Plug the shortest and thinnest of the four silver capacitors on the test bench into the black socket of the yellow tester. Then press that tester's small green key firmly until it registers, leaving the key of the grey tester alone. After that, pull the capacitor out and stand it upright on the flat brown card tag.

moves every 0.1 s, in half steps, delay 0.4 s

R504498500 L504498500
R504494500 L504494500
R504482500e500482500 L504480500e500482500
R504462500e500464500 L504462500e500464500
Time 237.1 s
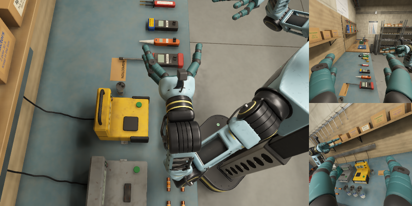C568 R565653400407508464470538587112t519434631i519566631m481566631r481434631e648715442 L519636339491507599600500509112t519566631i519434631m481434631r481566631e537707277

R504444498e498446500 L504444498e498446498
R504434498e494438501 L504434498e496436498
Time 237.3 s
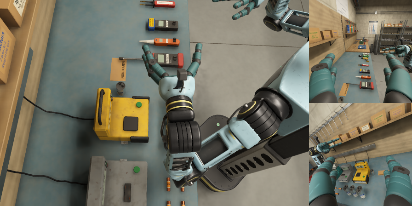C568 R565653400407508464470538587112t519434631i519566631m481566631r481434631e647714442 L519636339491507599600500509112t519566631i519434631m481434631r481566631e537707277

R504434498e494436501 L504432498e496434496
R504436500e496440502 L504436500e498438498
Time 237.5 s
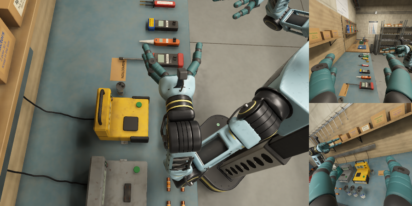C568 R565651400407509464470538587112t519434631i519566631m481566631r481434631e647712442 L519634339491507599600500509112t519566631i519434631m481434631r481566631e536705277

R504442500e500444500 L504442500e500444500
R504450500e506450499 L504450500e504452504
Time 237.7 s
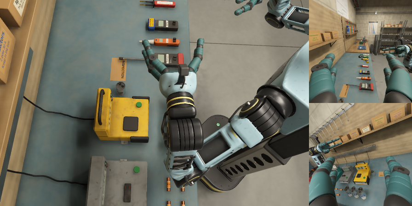C568 R565646400407508464470538587112t519434631i519566631m481566631r481434631e647707442 L519629339491507599600500509112t519566631i519434631m481434631r481566631e536700276

R504464500e511462495 L504464500e505466507
hold
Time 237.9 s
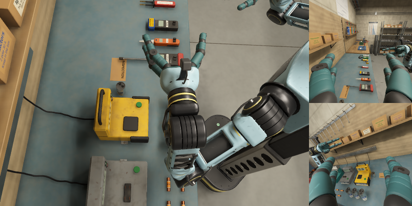C568 R565640400407509464470538587112t519434631i519566631m481566631r481434631e646702442 L519623339491507599600500509112t519566631i519434631m481434631r481566631e536694276

hold
hold
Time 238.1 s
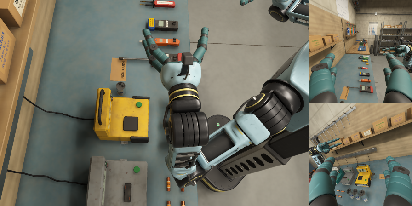C568 R565636400407509464470538587112t519434631i519566631m481566631r481434631e646698442 L519619339491507599600500509112t519566631i519434631m481434631r481566631e536690276

hold
L489512505500496500500t500494500i500506500m500506500r500494500
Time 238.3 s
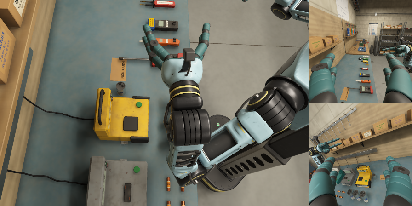C568 R565634400407508464470538587112t519434631i519566631m481566631r481434631e647695442 L519617339491507599600500509112t519566631i519434631m481434631r481566631e537688277

L473530511500490500500t500488500i500512500m500512500r500488500
L452554520498482500500t500488500i500512500m500512500r500488500
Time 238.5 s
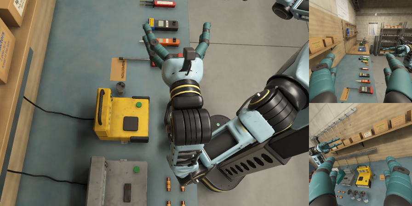C568 R565634400407509464470538587112t519434631i519566631m481566631r481434631e648695442 L519617339491507599600500509112t519566631i519434631m481434631r481566631e537688277

L435572528496474500500t500489500i500511500m500511500r500489500
L423584531496470500500t500489500i500511500m500511500r500489500
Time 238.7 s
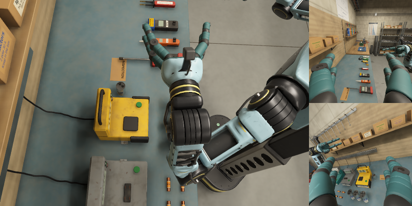C568 R565634400407509464470538587112t519434631i519566631m481566631r481434631e648695442 L518617339491507599600500509112t519565631i519435631m481435631r481565631e537688277

L419592532496466500500t500489500i500511500m500511500r500489500
L418598534494462499500t500489500i500511500m500511500r500489500
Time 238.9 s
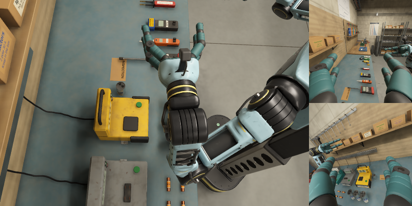C568 R565634400407509464470538587112t519434631i519566631m481566631r481434631e648695442 L515621340487507599599500513096t519555631i519444631m481444631r481556631e539691278

L422602535492458499500t500489500i500511500m500511500r500489500
L428606535492454497500t500496500i500510500m500510500r500490500
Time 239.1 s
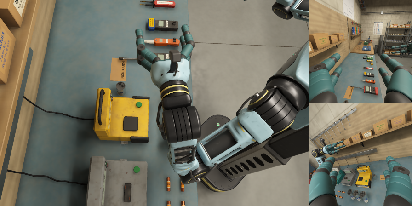C568 R565634400407509464470538587112t519434631i519566631m481566631r481434631e648695442 L508628343479508598598500521084t519549631i519449631m481449631r481551631e542696279

L436606534490452497500t500496500i500504500m500504500r500496500
L445604533490452495500t500499500
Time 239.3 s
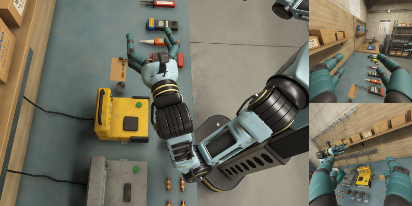C568 R565634400407509464470538587112t519434631i519566631m481566631r481434631e648695442 L501635346470509595595500530070t519542631i519456631m481456631r481544631e546700281

L453600532490452495500t500490498i500513498m500513498r500488498
L461596530491452493500t500499500i500501500m500501500r500499500
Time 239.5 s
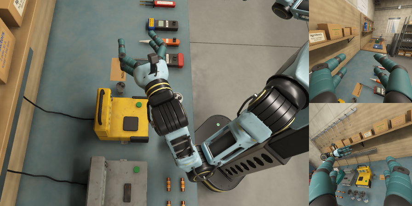C568 R565634400407509464470538587112t519434631i519566631m481566631r481434631e647695442 L494644348459511591591500541059t519537631i519462631m481462631r481538631e550704281

L467592529491452493500i500500499m500500499r500500499
L473588528491452491500i500496500m500496500r500504500
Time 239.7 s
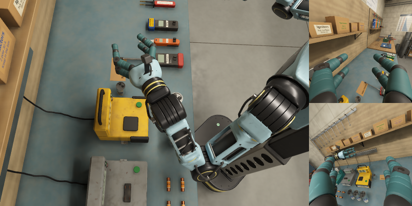C568 R565634400407509464470538587112t519434631i519566631m481566631r481434631e647695442 L489653351448514584585500553056t519536631i519463631m481463631r481537631e555708282

L477586526491452489500r500502500
L483582527491452489500
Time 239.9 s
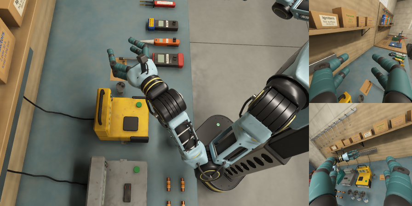C568 R565634400407509464470538587112t519434631i519566631m481566631r481434631e647695442 L485661354437517576577500564046t519531630i519469631m481469631r481531631e559710283

L487580527491452489500e526528563
L492578525493454489500
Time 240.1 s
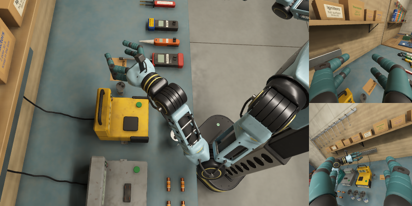C568 R565634400407509464470538587112t519434631i519566631m481566631r481434631e647695442 L482669356428521567568500573052t519534631i519466631m481466631r481534631e562713285

L494576524493454487500
L498574522495454487500
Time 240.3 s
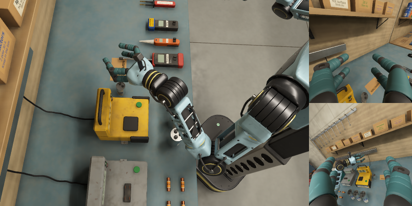C568 R565634400407509464470538587112t519434631i519566631m481566631r481434631e647695442 L479676357421525556558499582053t519535631i519466631m481466631r481535631e564715290

L500574522495452485500e526514581
L504574522495452485500
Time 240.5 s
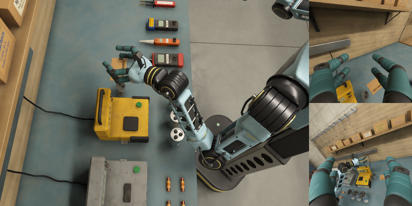C568 R565634400407509464470538587112t519434631i519566631m481566631r481434631e647695442 L478683359415529545547500589053t519535631i519466631m481466631r481535631e567717295

L504572520495454485500
L506570519497454486500
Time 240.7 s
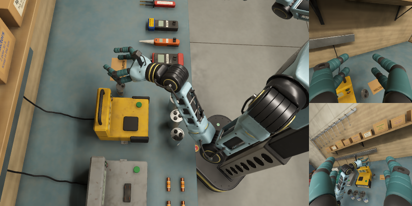C568 R565634400407509464470538587112t519434631i519566631m481566631r481434631e647695442 L477689361411532533535500594053t519535631i519466631m481466631r481535631e569719301

L508568519498454484500
L510566519500454484500
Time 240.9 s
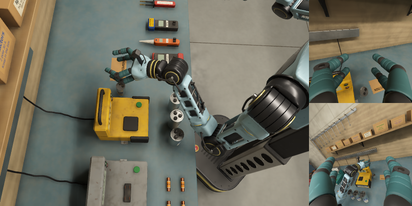C568 R565634400407509464470538587112t519434631i519566631m481566631r481434631e647695442 L477695362409536521522499598053t519535631i519466631m481466631r481535631e571720308

L512566519500454484500
L514566517502454484500e502486566
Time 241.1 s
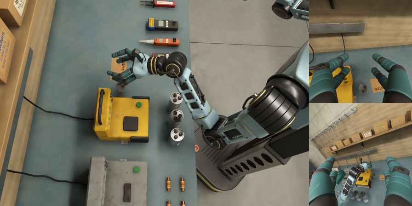C568 R565634400407508464470538587112t519434631i519566631m481566631r481434631e647695442 L477702364409540509509500600053t519535631i519466631m481466631r481535631e574720314

L516566518504454484500e496482564
L517564516506454484500
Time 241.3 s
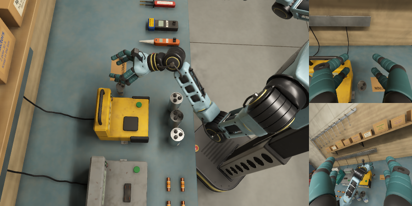C568 R565634400407508464470538587112t519434631i519566631m481566631r481434631e647695442 L478707365411545497496500600053t519535631i519466631m481466631r481535631e575720320

L517562516506456484500
L517558514505458486500
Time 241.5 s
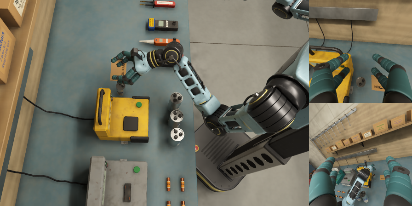C568 R565634400407508464470538587112t519434631i519566631m481566631r481434631e647695442 L479713367414549485483500599053t519535631i519466631m481466631r481535631e576719326

L515552513505462488500
L513542509505470490500
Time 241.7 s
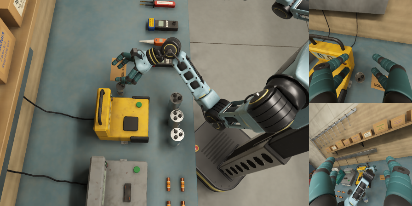C568 R565634400407508464470538587112t519434631i519566631m481566631r481434631e647695442 L480719368419552475471500596053t519535631i519466631m481466631r481535631e575717331

L509530507505478492500
hold
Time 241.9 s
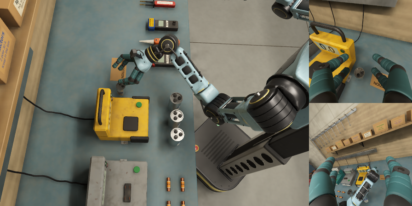C568 R565634400407508464470538587112t519434631i519566631m481566631r481434631e647695442 L481724369424556466459500591053t519535631i519466631m481466631r481535631e575716335

L504506500
hold
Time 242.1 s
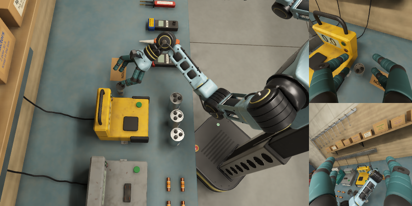C568 R565634400407508464470538587112t519434631i519566631m481566631r481434631e647695442 L482728370430558460450500587053t519535631i519466631m481466631r481535631e574714339

L502500498
hold
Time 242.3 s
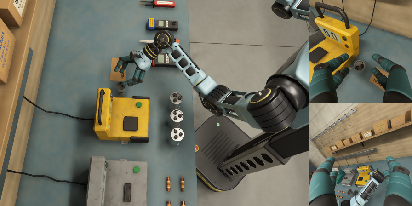C568 R565634400407508464470538587112t519434631i519566631m481566631r481434631e647695442 L483730370433560457446500584053t519535631i519466631m481466631r481535631e573713341

hold
hold
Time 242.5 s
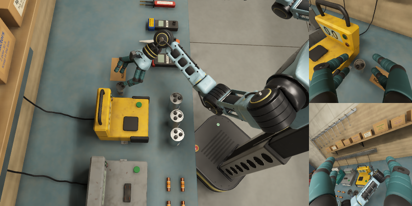C568 R565634400407508464470538587112t519434631i519566631m481566631r481434631e647695442 L483730370433560457446500584053t519535631i519466631m481466631r481535631e573713341

hold
hold
L502498496500498500500
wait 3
L497518494
L491538489
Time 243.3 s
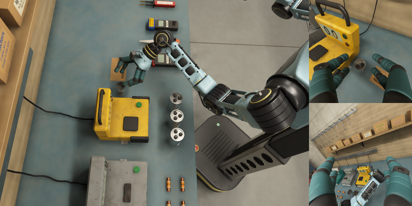C568 R565634400407508464470538587112t519434631i519566631m481566631r481434631e647695442 L483730370433560457445500584053t519535631i519466631m481466631r481535631e573712341

L487554487500502498500
L489562487
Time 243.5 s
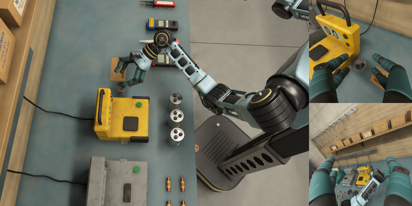C568 R565634400407508464470538587112t519434631i519566631m481566631r481434631e647695442 L483730370433560456445500584053t519535631i519466631m481466631r481535631e573712341

L491564487
L493564489
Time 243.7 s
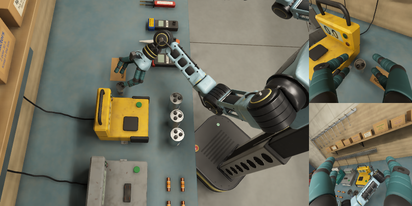C568 R565634400407508464470538587112t519434631i519566631m481566631r481434631e647695442 L483732370433560456445500584053t519535631i519466631m481466631r481535631e573713340

L493558491
L495548491
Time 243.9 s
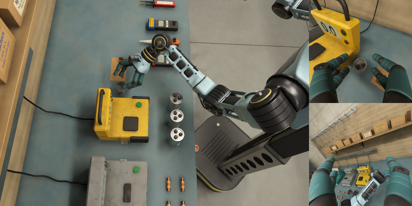C568 R565634400407508464470538587112t519434631i519566631m481566631r481434631e647695442 L481737369434561456445500584053t519535631i519466631m481466631r481535631e573713339

L497532494
hold
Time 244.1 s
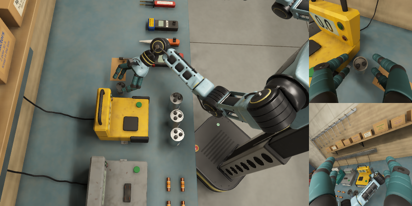C568 R565634400407508464470538587112t519434631i519566631m481566631r481434631e647695442 L481743368434561457446501584053t519535631i519466631m481466631r481535631e572714338

hold
hold
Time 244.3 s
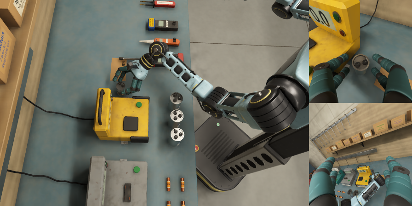C568 R565634400407508464470538587112t519434631i519566631m481566631r481434631e647695442 L480747367434561457446501584053t519535631i519466631m481466631r481535631e572714338

hold
hold
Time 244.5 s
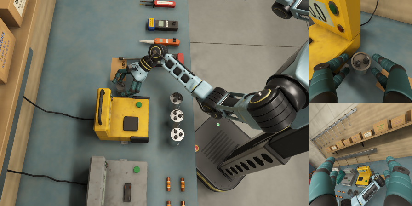C568 R565634400407508464470538587112t519434631i519566631m481566631r481434631e647695442 L480749367434561457446500584053t519535631i519466631m481466631r481535631e572714338

hold
Lt500495499i500505500m500505500r500495500
hold
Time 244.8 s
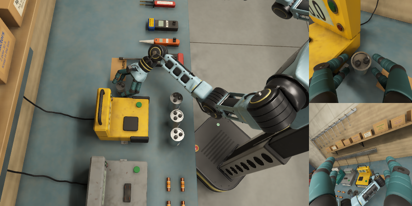C568 R565634400407508464470538587112t519434631i519566631m481566631r481434631e647695442 L480749367434561457446500584053t519535631i519466631m481466631r481535631e572714338

Lt500495500r500495500
Lt500496500i500505500m500505500r500495500
Lt500496500i500505500m500505500r500495500
Lt500495500r500495500
Lt500496500i500505500m500505500r500495500
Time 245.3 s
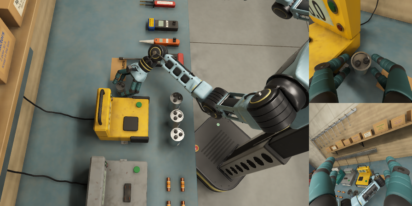C568 R565634400407508464470538587112t519434631i519566631m481566631r481434631e647695442 L480749367434561457446500584045t519531631i519469631m481469631r481531631e572714338

Lt500496500i500505500m500505500r500495500
Lt500496500i500505500m500505500r500495500
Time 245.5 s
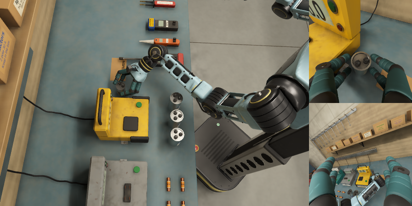C568 R565634400407508464470538587112t519434631i519566631m481566631r481434631e647695442 L480749367434561457446500584041t519528631i519471631m481471631r481529631e572714338

Lt500501500i500505500m500499500r500498500
Lt500498499i500504499m500504499r500496499
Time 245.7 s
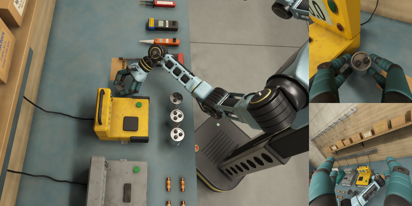C568 R565634400407508464470538587112t519434631i519566631m481566631r481434631e647695442 L480749367434561457446500584036t519525631i519474631m481474631r481526631e572714338

Lt500494498i500509497m500510497r500490497
Lt500490497i500514495m500515495r500485495
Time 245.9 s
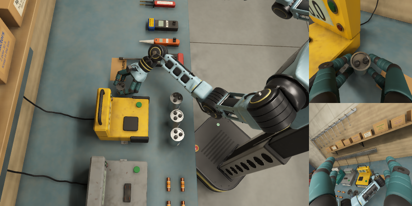C568 R565634400407508464470538587112t519434631i519566631m481566631r481434631e647695442 L480749367434561457446500584031t519524631i519476631m481476631r481524631e572714338

Lr500485495
hold
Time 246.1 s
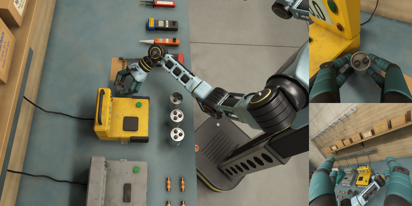C568 R565634400407508464470538587112t519434631i519566631m481566631r481434631e647695442 L480749367434561457446500584031t519524631i519477631m481476631r481523631e572714338

Lm500513496
hold
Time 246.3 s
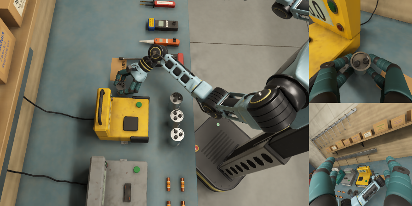C568 R565634400407508464470538587112t519434631i519566631m481566631r481434631e647695442 L480749367434561457446500584028t519523630i519478631m481478631r481523631e572714338

hold
L502480500
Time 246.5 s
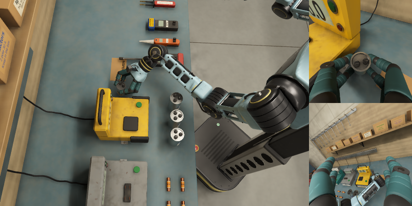C568 R565634400407508464470538587112t519434631i519566631m481566631r481434631e647695442 L480749367434561457446500584027t519522630i519479631m481478630r481522631e572714338

L502458498
L505428492502498502500
L510410479
L519416450502500500500e518514476
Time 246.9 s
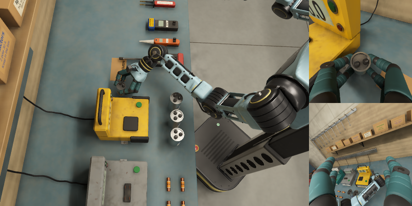C568 R565634400407508464470538587112t519434631i519566631m481566631r481434631e647695442 L480749367434561457446500584027t519522630i519479631m481478630r481522631e572714338

L528434418
L534456393500504498500
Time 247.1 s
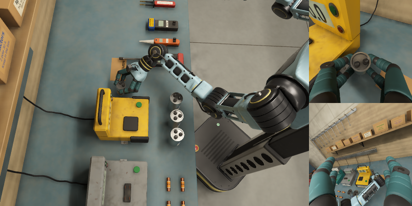C568 R565634400407508464470538587112t519434631i519566631m481566631r481434631e647695442 L480746367434561457446500584027t519522630i519479631m481478630r481522631e572714338

L538470379500504498500
L538478373500506496500
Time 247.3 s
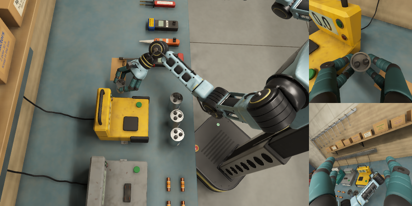C568 R565634400407508464470538587112t519434631i519566631m481566631r481434631e647695442 L480738365433561457445499584027t519522630i519479631m481478630r481522631e574715337

L538482375500508496500e552522419
L535484383500508496500e550516420
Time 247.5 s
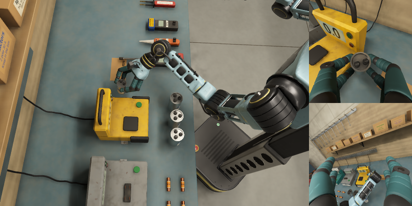C568 R565634400407508464469538587112t519434631i519566631m481566631r481434631e647695442 L483733359433562458446499584027t519522630i519479631m481478630r481522631e577717332

L532486395500508498500e543510428
L526490416498506498500
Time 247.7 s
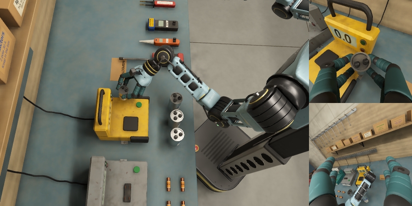C568 R565634400407508464469538587112t519434631i519566631m481566631r481434631e647695442 L485731349433563460448499585027t519522630i519479631m481478630r481522631e582720326

L520492438498506498500
L514494463
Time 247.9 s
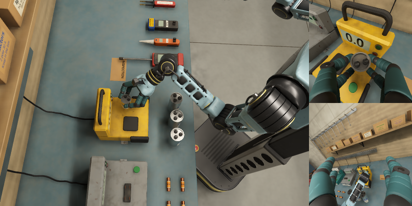C568 R565634400407508464469538587112t519434631i519566631m481566631r481434631e647695442 L488730339433564462450499586027t519522630i519479631m481478630r481522631e586721319

hold
hold
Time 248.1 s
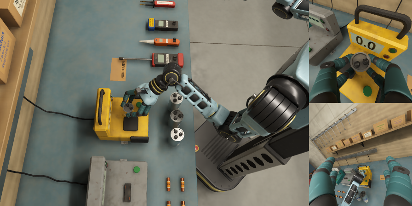C568 R565634400407508464469538587112t519434631i519566631m481566631r481434631e647695442 L491729331433565464452499588027t519522630i519479631m481478630r481522631e590722314

hold
hold
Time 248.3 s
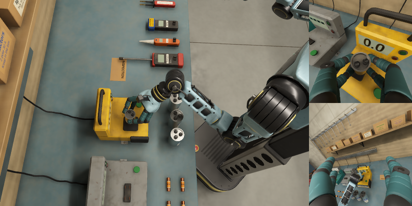C568 R565634400407508464470538587112t519434631i519566631m481566631r481434631e647695442 L492728326432565465454500589027t519522630i519479631m481478630r481522631e592722311

hold
hold
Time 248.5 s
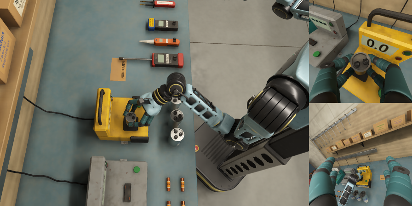C568 R565634400407508464470538587112t519434631i519566631m481566631r481434631e647695442 L493728325432565465454500589027t519522630i519479631m481478630r481522631e592722311

hold
hold
L502500500
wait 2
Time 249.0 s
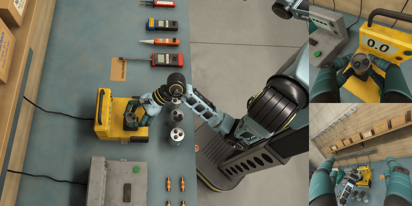C568 R565634400407508464470538587112t519434631i519566631m481566631r481434631e647695442 L493728325433565465454500589027t519522630i519479631m481478630r481522631e592722311

hold
L500504502
L498508504
L498514504
L498516502
L500520500
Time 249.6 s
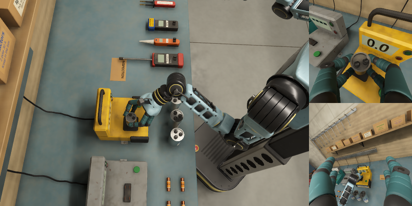C568 R565634400407508464470538587112t519434631i519566631m481566631r481434631e647695442 L493729325433565465454500589027t519522630i519479631m481478630r481522631e592722311

L502518498
L502514498
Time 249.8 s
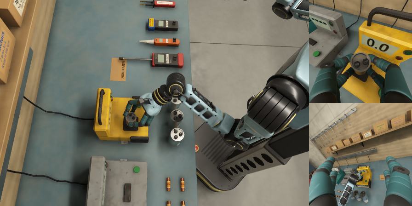C568 R565634400407508464470538587112t519434631i519566631m481566631r481434631e647695442 L492729326433565465454500589027t519522630i519479631m481478630r481522631e592722311

hold
hold
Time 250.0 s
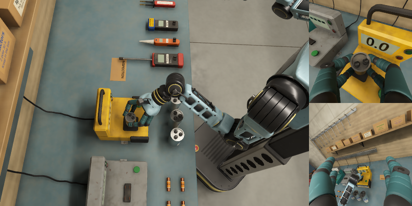C568 R565634400407508464470538587112t519434631i519566631m481566631r481434631e647695442 L492731326433565464454500589027t519522630i519479631m481478630r481522631e592722311

hold
hold
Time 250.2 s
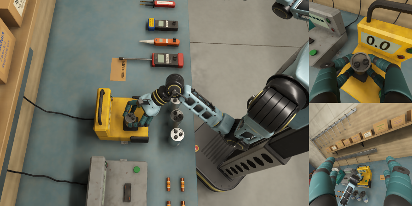C568 R565634400407508464470538587112t519434631i519566631m481566631r481434631e647695442 L492732326432565464454500589027t519521630i519479630m481478630r481521630e593722311

L498510498503500494500t500490497i500518493m500517494r500481493
L496514498505500490500t500489497i500520493m500518494r500480493
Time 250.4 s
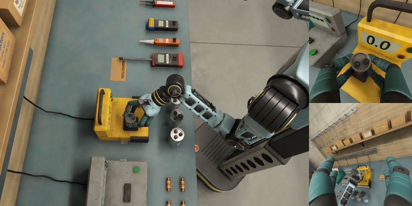C568 R566633400407508464470538587112t519434631i519566631m481566631r481434631e647695442 L492732326432564465454500589026t519521630i519479630m481479630r481521630e593722311

L496520498505500490500i500520492
R498500498 L496526496505500490500m500518494
hold
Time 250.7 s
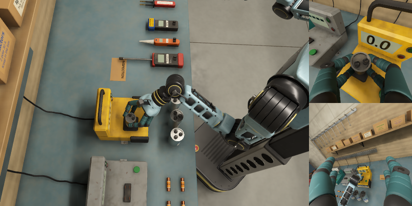C568 R566634400407508464470538587112t519434631i519566631m481566631r481434631e647695442 L492732326432564464454500589026t519521630i519479630m481479630r481521630e593722311

Li500518493m500519493
hold
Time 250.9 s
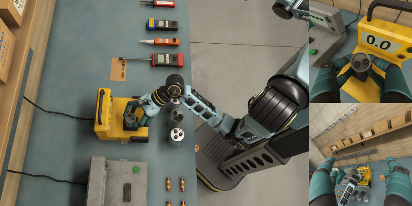C568 R566633400407508464470538587112t519434631i519566631m481566631r481434631e647695442 L492732326434566465454500589025t519521630i519479630m481479630r481521630e592722312

hold
hold
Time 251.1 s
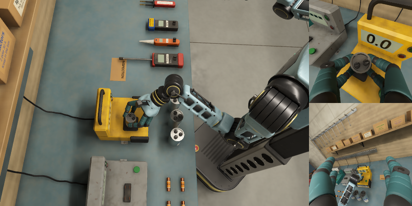C568 R566633400407508464469538587112t519434631i519566631m481566631r481434631e648695442 L492733326435568466454500589024t519520630i519480630m481479630r481521630e591722312

L498506498
L498494498e492500497
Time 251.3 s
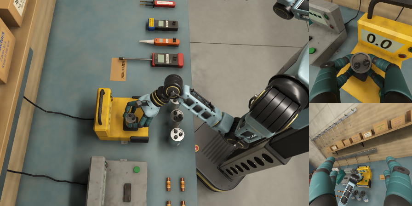C568 R566634400407508464469538587112t519434631i519566631m481566631r481434631e648695442 L492733326435568466454499589024t519520630i519480630m481480630r481520630e591722312

L498490498
hold
hold
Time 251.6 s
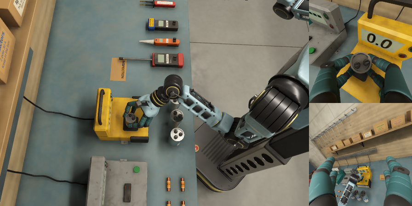C568 R566634400407508464470538587112t519434631i519566631m481566631r481434631e648695442 L492733326436569467454500589024t519520630i519480630m481480630r481521630e591722312

hold
hold
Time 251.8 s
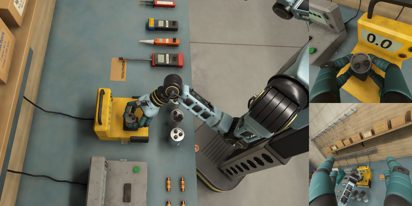C568 R565634400407508464470538587112t519434631i519566631m481566631r481434631e647695442 L492733326436570467454500589024t519520630i519480630m481479630r481521630e591722312

hold
L500496498t500495498i500510497m500510497r500490497
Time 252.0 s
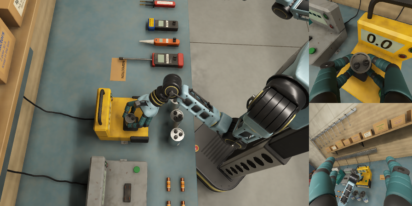C568 R565634400407509464470538587112t519434631i519566631m481566631r481434631e647695442 L492733326437570467453500589024t519520630i519480630m481479630r481521630e591722312

L500498498t501500500i500499500m500499500r500499500
Lt500502500i500498500m500498500r500502500
L502498500498500502500t500504500i500496500m500496500r500504500
L516496506t499511500i500490500m500490500r500511500
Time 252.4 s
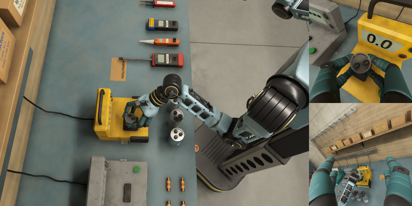C568 R565634400407508464470538587112t519434631i519566631m481566631r481434631e647695442 L492733326437570467453500589024t519520630i519480630m481479630r481521630e591722312

L531492517t499512500i500488500m500487500r500514500
L547488535494502499500t499509501i500491501m500491501r500509501
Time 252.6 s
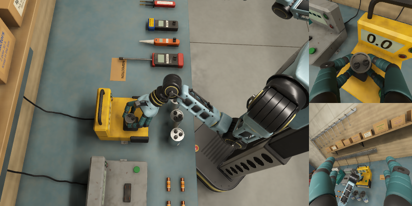C568 R565634400407508464470538587112t519434631i519566631m481566631r481434631e647695442 L492733326437570467454500589027t520521630i519478630m481478630r481522630e591722312

L554484549486504499500t500504501
L541492556478506496500e502500518
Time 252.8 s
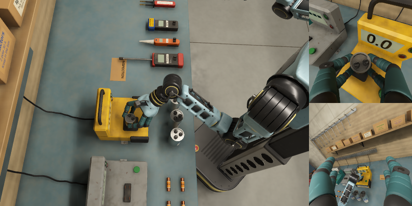C568 R565634400407508464470538587112t519434631i519566631m481566631r481434631e647695442 L492733326436569466454500589031t519523630i519476630m481476630r481524630e591722312

L523500554476506496500e486500519
L508514541480506496500
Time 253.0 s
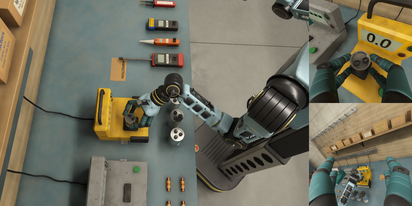C568 R565634400407508464470538587112t519434631i519566631m481566631r481434631e647695442 L494732327436569466454501589047t519532630i519468631m481468630r481532630e593722313

L502524524486504499500
L501528510
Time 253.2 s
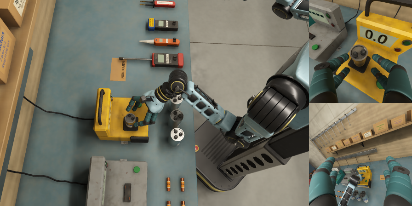C568 R565634400407508464470538587112t519434631i519566631m481566631r481434631e647695442 L499731331436568464455504589052t519534631i519466631m481465631r481534631e594721314

L502528502498502500500
L504524500
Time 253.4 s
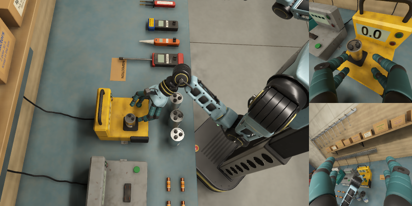C568 R565634400407508464470538587112t519434631i519566631m481566631r481434631e647695442 L500731336436566460456511589053t519534631i519465631m481465631r481535631e593721316

L502522498
L502516500
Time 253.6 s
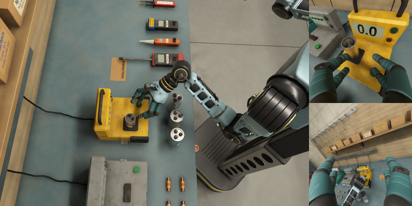C568 R565634400407508464470538587112t519434631i519566631m481566631r481434631e647695442 L500733338436565459457515589053t519534631i519465631m481465631r481535631e593721316

L502514498
hold
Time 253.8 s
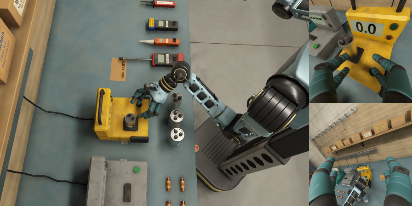C568 R565634400407508464470538587112t519434631i519566631m481566631r481434631e647695442 L500735338436564458458515589053t519534631i519465631m481465631r481535631e593721315

Lr500502500
hold
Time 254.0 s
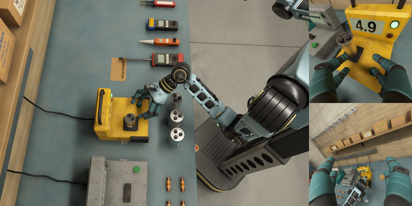C568 R566634400407508464470538587112t519434631i519566631m481566631r481434631e648695442 L500736338435564459458514589053t519534631i519465631m481465631r481534631e593721315

Lr500503501
L502500496r500504501
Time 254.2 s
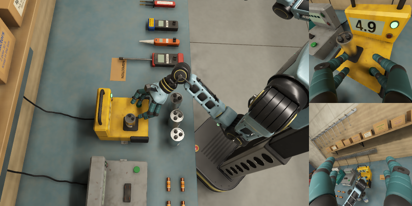C568 R566634400407508464470538587112t519434631i519566631m481566631r481434631e648695442 L500736338435564459457513589053t519534631i519465631m481465631r481533631e594721315

L502480496
L504466484504498502500r500504501
L503460464513496511500r500503501
L493470445518494518500r500501501
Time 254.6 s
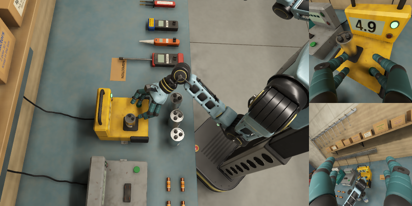C568 R566634400407508464470538587112t519434631i519566631m481566631r481434631e648695442 L500736338435564460457513589053t519534631i519465631m481465631r481533630e594721315

L476486437518494518500r500499500e508502459
L461500444
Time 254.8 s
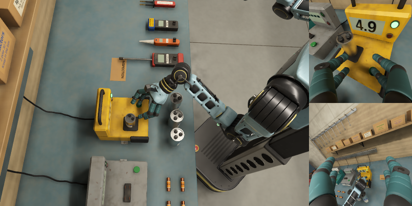C568 R565634400407508464470538587112t519434631i519566631m481566631r481434631e647695442 L500735338436565459458514589053t519534631i519465631m481465631r481534631e594721315

L456508458
L462510474r500499500
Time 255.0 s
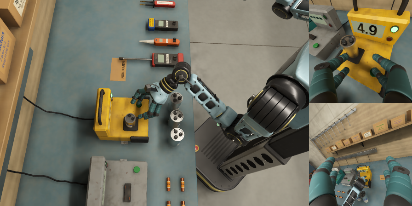C568 R565634400407508464470538587112t519434631i519566631m481566631r481434631e647695442 L500732336434564461456509589053t519534631i519465631m481465631r481537631e596721313

L479506486502500502500
hold
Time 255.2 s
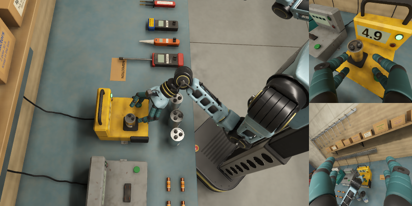C568 R566634400407508464469538587112t519434631i519566631m481566631r481434631e647695442 L498731330431563464454502589053t519534631i519465631m481465631r481536632e596722310

hold
L502498498
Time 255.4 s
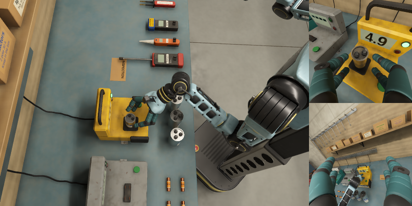C568 R565634400407508464470538587112t519434631i519566631m481566631r481434631e647695442 L494732327431563464454500589053t519534631i519465631m481465631r481535631e594722309

hold
hold
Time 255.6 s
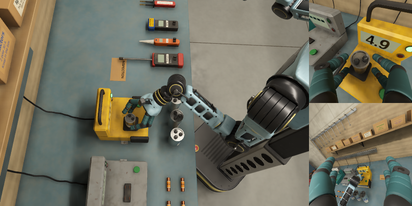C568 R565634400407509464470538587112t519434631i519566631m481566631r481434631e647695442 L492732326431563464454500589053t519534631i519465631m481465631r481535631e593722309

hold
hold
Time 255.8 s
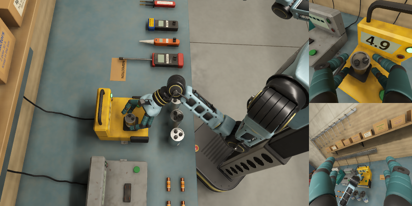C568 R565634400407508464470538587112t519434631i519566631m481566631r481434631e647695442 L492732326430562464454499589053t519534631i519465631m481465631r481535631e593722309

hold
Lt500495500i500505500m500505500r500495500
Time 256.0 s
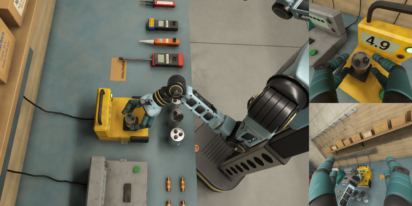C568 R565634400407508464470538587112t519434631i519566631m481566631r481434631e647695442 L492732326430562464454499589053t519534631i519465631m481465631r481535631e593722309

hold
Lt500495500i500505500m500505500r500495500
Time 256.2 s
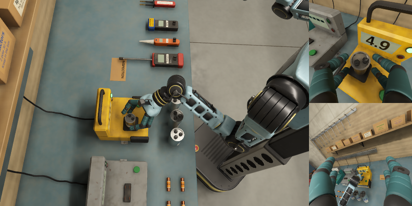C568 R565634400407508464470538587112t519434631i519566631m481566631r481434631e647695442 L492732326430562464454499589053t519534631i519465631m481465631r481535631e593722309

Lt500495500i500506500m500505500r500495500
Lt500495500i500506500m500505500r500495500
Lt500495500i500506500m500505500r500494500
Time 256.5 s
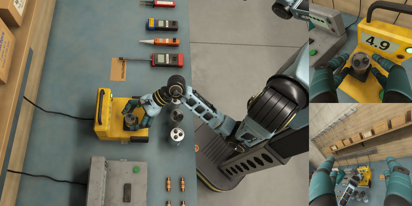C568 R565634400407508464470538587112t519434631i519566631m481566631r481434631e647695442 L492732326430562464454499589046t519531631i519468632m481468631r481532631e593722309

Lt500495500i500506500m500505500r500494500
Lt500495500i500506500m500505500r500494500
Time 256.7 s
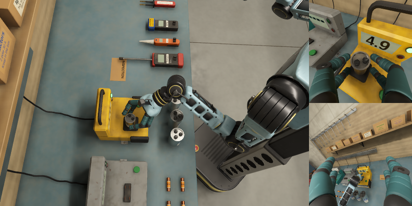C568 R565634400407508464470538587112t519434631i519566631m481566631r481434631e647695442 L492732326430562464454499589041t519528631i519471632m481470631r481530631e593722309

Lt500499500i500501500m500505500r500494500
Li500501499m500505500r500494500
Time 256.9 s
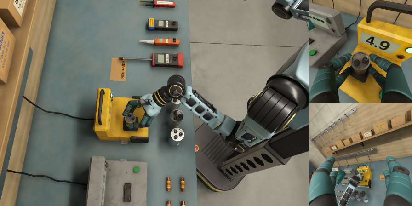C568 R565634400407508464470538587112t519434631i519566631m481566631r481434631e647695442 L492732326430562464454499589035t519525631i519474632m481473631r481527631e593722309

Lt500496499i500508498m500505499r500495498
Lt500490497i500516495m500512496r500488495
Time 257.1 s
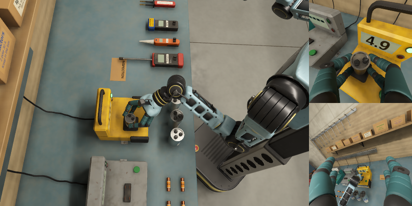C568 R565634400407508464470538587112t519434631i519566631m481566631r481434631e647695442 L492732326430562464454499589031t519523631i519476632m481476631r481523631e593722309

Lt500488496i500519494m500516494r500484494
Lm500515495
Li500517494
hold
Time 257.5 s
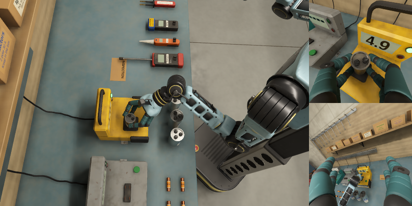C568 R565634400407508464470538587112t519434631i519566631m481566631r481434631e647695442 L492732326430562464454499589028t519522631i519478631m481478631r481521631e593722309

hold
L502480500
L502464504
L495458530500506500500i500518494m500515495r500484495
L490468559500514500500t500489497i500519493m500516494r500483494e465500527
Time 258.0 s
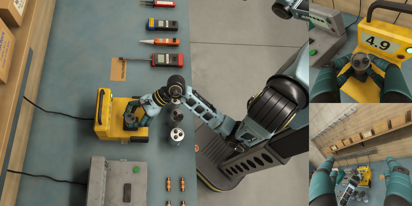C568 R565634400407508464470538587112t519434631i519566631m481566631r481434631e647695442 L492732326431563464454499589027t519521631i519478631m481478631r481521631e593722309

L479488590500520498500i500520493m500518494r500482494e459498534
L473506610500524498500t500487496i500522492m500520493r500480492e456496538
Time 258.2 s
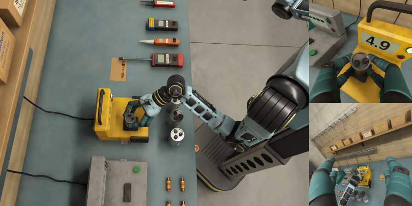C568 R565634400407509464470538587112t519434631i519566631m481566631r481434631e647695442 L492730326431563464454499589027t519521630i519478631m481478631r481521631e593722309

L470516622500526498500i500523491m500520492r500479492e458494544
L470520626502528498500e457492546
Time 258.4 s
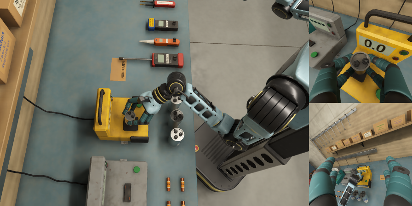C568 R565634400407508464470538587112t519434631i519566631m481566631r481434631e647695442 L491727330430563466456500590027t519521630i519478631m481478631r481520631e590722312

L470520628502530498500e457490548
L472522628502530496500e457486550
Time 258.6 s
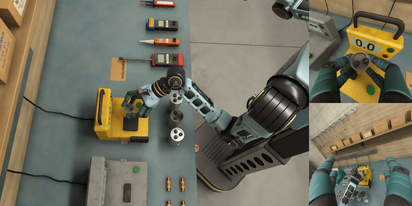C568 R565634400407508464470538587112t519434631i519566631m481566631r481434631e647695442 L489727338428563470462500592026t519521630i519478631m481479631r481520631e587722315

L470522628502530496500e455484552
L470522628502530496500e453480552
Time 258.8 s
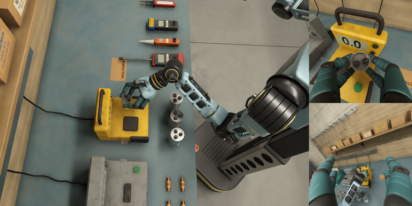C568 R565634400407509464470538587112t519434631i519566631m481566631r481434631e647695442 L486729349427564476469500595026t519521630i519478631m481479631r481520631e583721318

L468522628502530496500
L470524624502528498500
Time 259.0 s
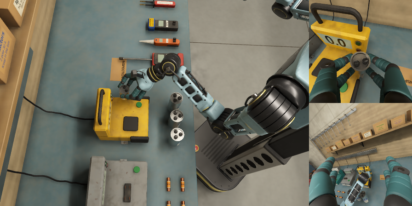C568 R565634400407508464470538587112t519434631i519566631m481566631r481434631e647695442 L484731359426564482476500597026t519521630i519478631m481479631r481520631e580720322

L474536608502526498500
L480548586502520498500
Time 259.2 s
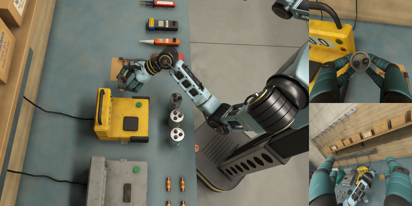C568 R565634400407508464470538587112t519434631i519566631m481566631r481434631e647695442 L481733370425565488484500599026t519521630i519478631m481479631r481520631e576719327

L489552555502514498500
L495548530
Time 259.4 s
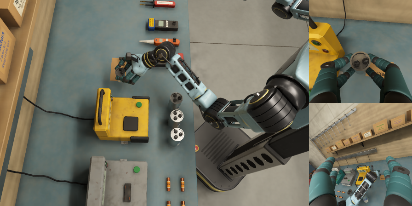C568 R565634400407508464470538587112t519434631i519566631m481566631r481434631e647695442 L478735380425566493491500600026t519521630i519478631m481479631r481520631e572717331

L501534512
L502518502
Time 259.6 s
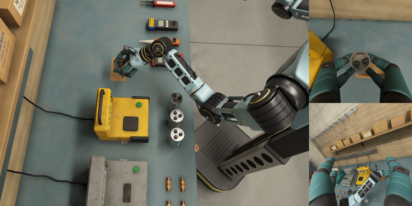C568 R565634400407508464470538587112t519434631i519566631m481566631r481434631e647695442 L476738388425566498498500600026t519521630i519478631m481479631r481520631e570715334

hold
hold
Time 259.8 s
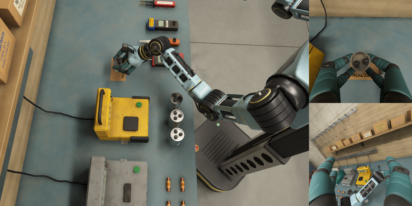C568 R565634400407508464470538587112t519434631i519566631m481566631r481434631e647695442 L475743392425567500500500600026t519521630i519478631m481479631r481520631e569714336

hold
hold
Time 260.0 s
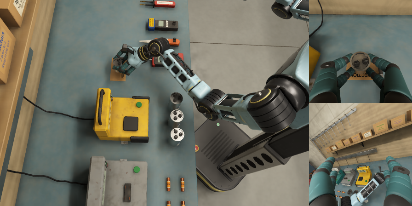C568 R565634400407508464470538587112t519434631i519566631m481566631r481434631e647695442 L475745392425567501501500600026t519521630i519478631m481479631r481520631e568714336

L502510498500502502500
L502520498
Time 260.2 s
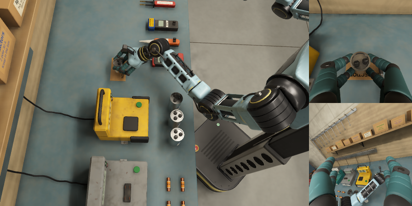C568 R565634400407508464470538587112t519434631i519566631m481566631r481434631e647695442 L475745392426567501501500600026t519521630i519478631m481479631r481520631e569714336

L502526498500502502500
L502522498
hold
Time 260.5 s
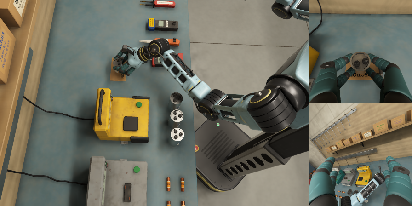C568 R565634400407508464470538587112t519434631i519566631m481566631r481434631e647695442 L475745392425567501501500600026t519521630i519478631m481479631r481520631e569714336

L502506498
hold
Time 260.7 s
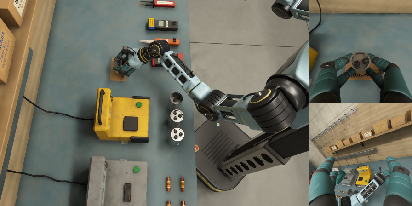C568 R565634400407508464470538587112t519434631i519566631m481566631r481434631e647695442 L475748392425566501502500600026t519521630i519478631m481479631r481520631e569714335

hold
hold
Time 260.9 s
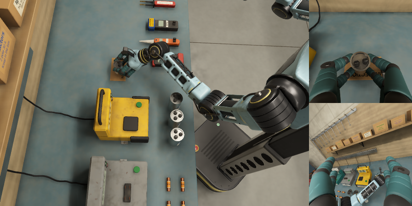C568 R565634400407508464470538587112t519434631i519566631m481566631r481434631e647695442 L475749392425566502502500600026t519521630i519478631m481479631r481520631e569714335

Lt499490497i500517494m500515495r500484494
Lt500497499i500506498m500505498r500494498
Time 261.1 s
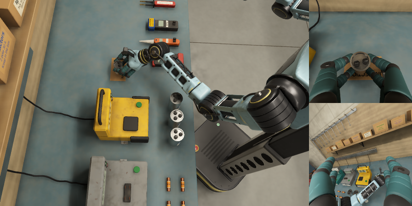C568 R565634400407508464470538587112t519434631i519566631m481566631r481434631e647695442 L475749392425566502502500600026t519521630i519479631m481479631r481520631e569714335

Lt500501500i500499500m500499500r500501500
Lt500503500i500497500m500497500r500503500
Lt500505500i500495500m500495500r500505500
Lt500517500i500483500m500483500r500518500
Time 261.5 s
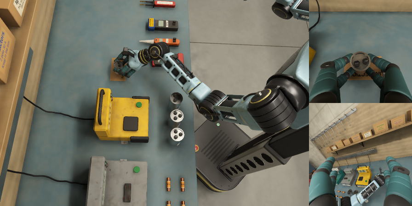C568 R565634400407508464470538587112t519434631i519566631m481566631r481434631e647695442 L475749392425566502502500600029t519522630i519477631m481477631r481521631e569714335

Lt500522500i500478500m500478500r500524500
Li500483500m500483500r500519500
Lt500508500
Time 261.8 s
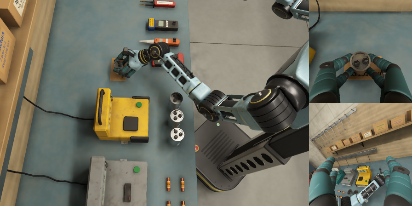C568 R565634400407508464470538587112t519434631i519566631m481566631r481434631e647695442 L475750392425566502502500600033t519524631i519475631m481475631r481523631e569714335

hold
hold
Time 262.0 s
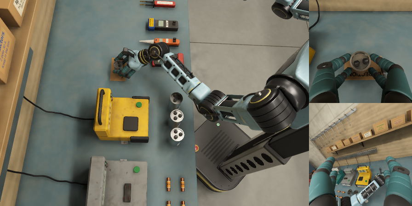C568 R565634400407508464470538587112t519434631i519566631m481566631r481434631e647695442 L475750392425566502502500600057t519537631i519464632m481464631r481536631e569714335

hold
L502494498
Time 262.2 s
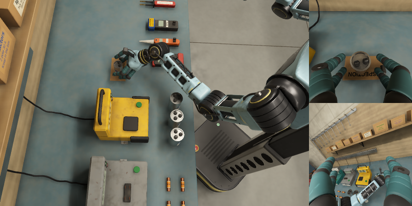C568 R565634400407508464470538587112t519434631i519566631m481566631r481434631e647695442 L475750392425566502502500600073t519545631i519456632m481456631r481545631e569714335

L506478499
L510460499
L516434498e504500500
L522414498e506500503
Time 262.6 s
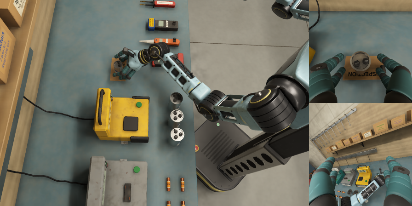C568 R565634400407508464470538587112t519434631i519566631m481566631r481434631e647695442 L475750392425566502502500600074t519545631i519455631m481455631r481546631e569714335

L534400497e510500505
L546398498
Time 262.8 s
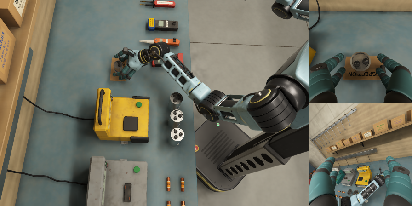C568 R565634400407508464470538587112t519434631i519566631m481566631r481434631e647695442 L476748392425566502502500600074t519545631i519455631m481455631r481546631e569714335

L557404497
L558416498
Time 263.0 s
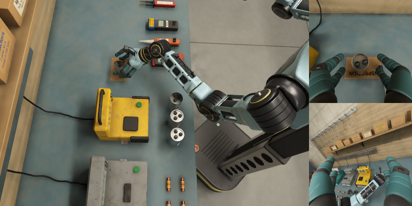C568 R565634400407508464470538587112t519434631i519566631m481566631r481434631e647695442 L477743392425566502502500600074t519545631i519455631m481455631r481546631e570715335

L553434497
L540452498
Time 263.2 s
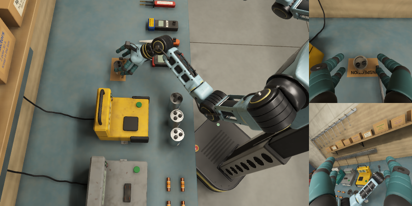C568 R565634400407508464470538587112t519434631i519566631m481566631r481434631e647695442 L479735392425566502502499600074t519545631i519455631m481455631r481546631e571715335

L524472498
hold
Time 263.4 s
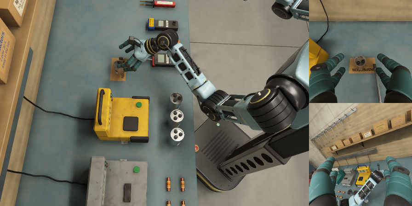C568 R565634400407508464470538587112t519434631i519566631m481566631r481434631e647695442 L484727392425566502502499600074t519545631i519455631m481455631r481546631e574715336

L504496496
hold
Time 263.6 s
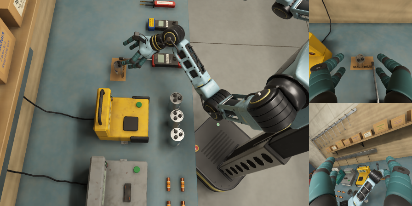C568 R565634400407508464470538587112t519434631i519566631m481566631r481434631e647695442 L488722392425566502502499600074t519545631i519455631m481455631r481546631e575715337

hold
hold
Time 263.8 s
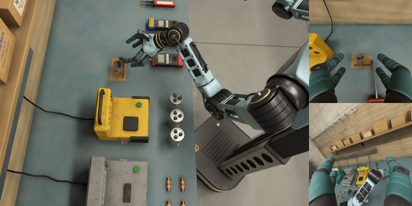C568 R565634400407508464470538587112t519434631i519566631m481566631r481434631e647695442 L490719392425566502502500600074t519545631i519455631m481455631r481546631e576715337

hold
hold
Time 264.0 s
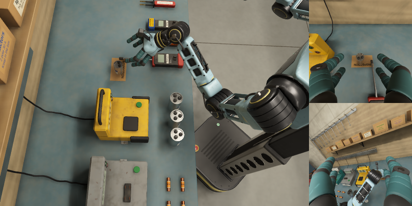C568 R565634400407508464470538587112t519434631i519566631m481566631r481434631e647695442 L490719392425566502502500600074t519545631i519455631m481455631r481546631e576715337

hold
hold
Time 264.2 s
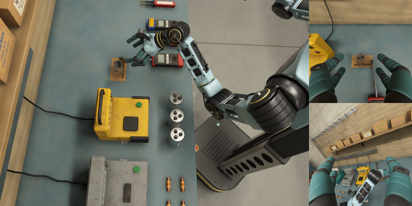C568 R565634400407508464470538587112t519434631i519566631m481566631r481434631e647695442 L490719392425566502502500600074t519545631i519455631m481455631r481546631e576715337

hold
hold
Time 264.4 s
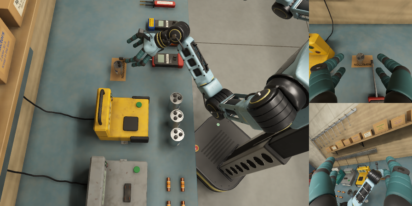C568 R565634400407508464470538587112t519434631i519566631m481566631r481434631e647695442 L490719392425566502502500600074t519545631i519455631m481455631r481546631e576715337

hold
hold
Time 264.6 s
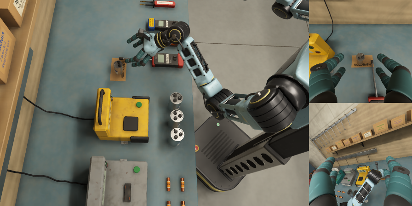C568 R565634400407508464470538587112t519434631i519566631m481566631r481434631e647695442 L490719392425566502502500600074t519545631i519455631m481455631r481546631e576715337

done
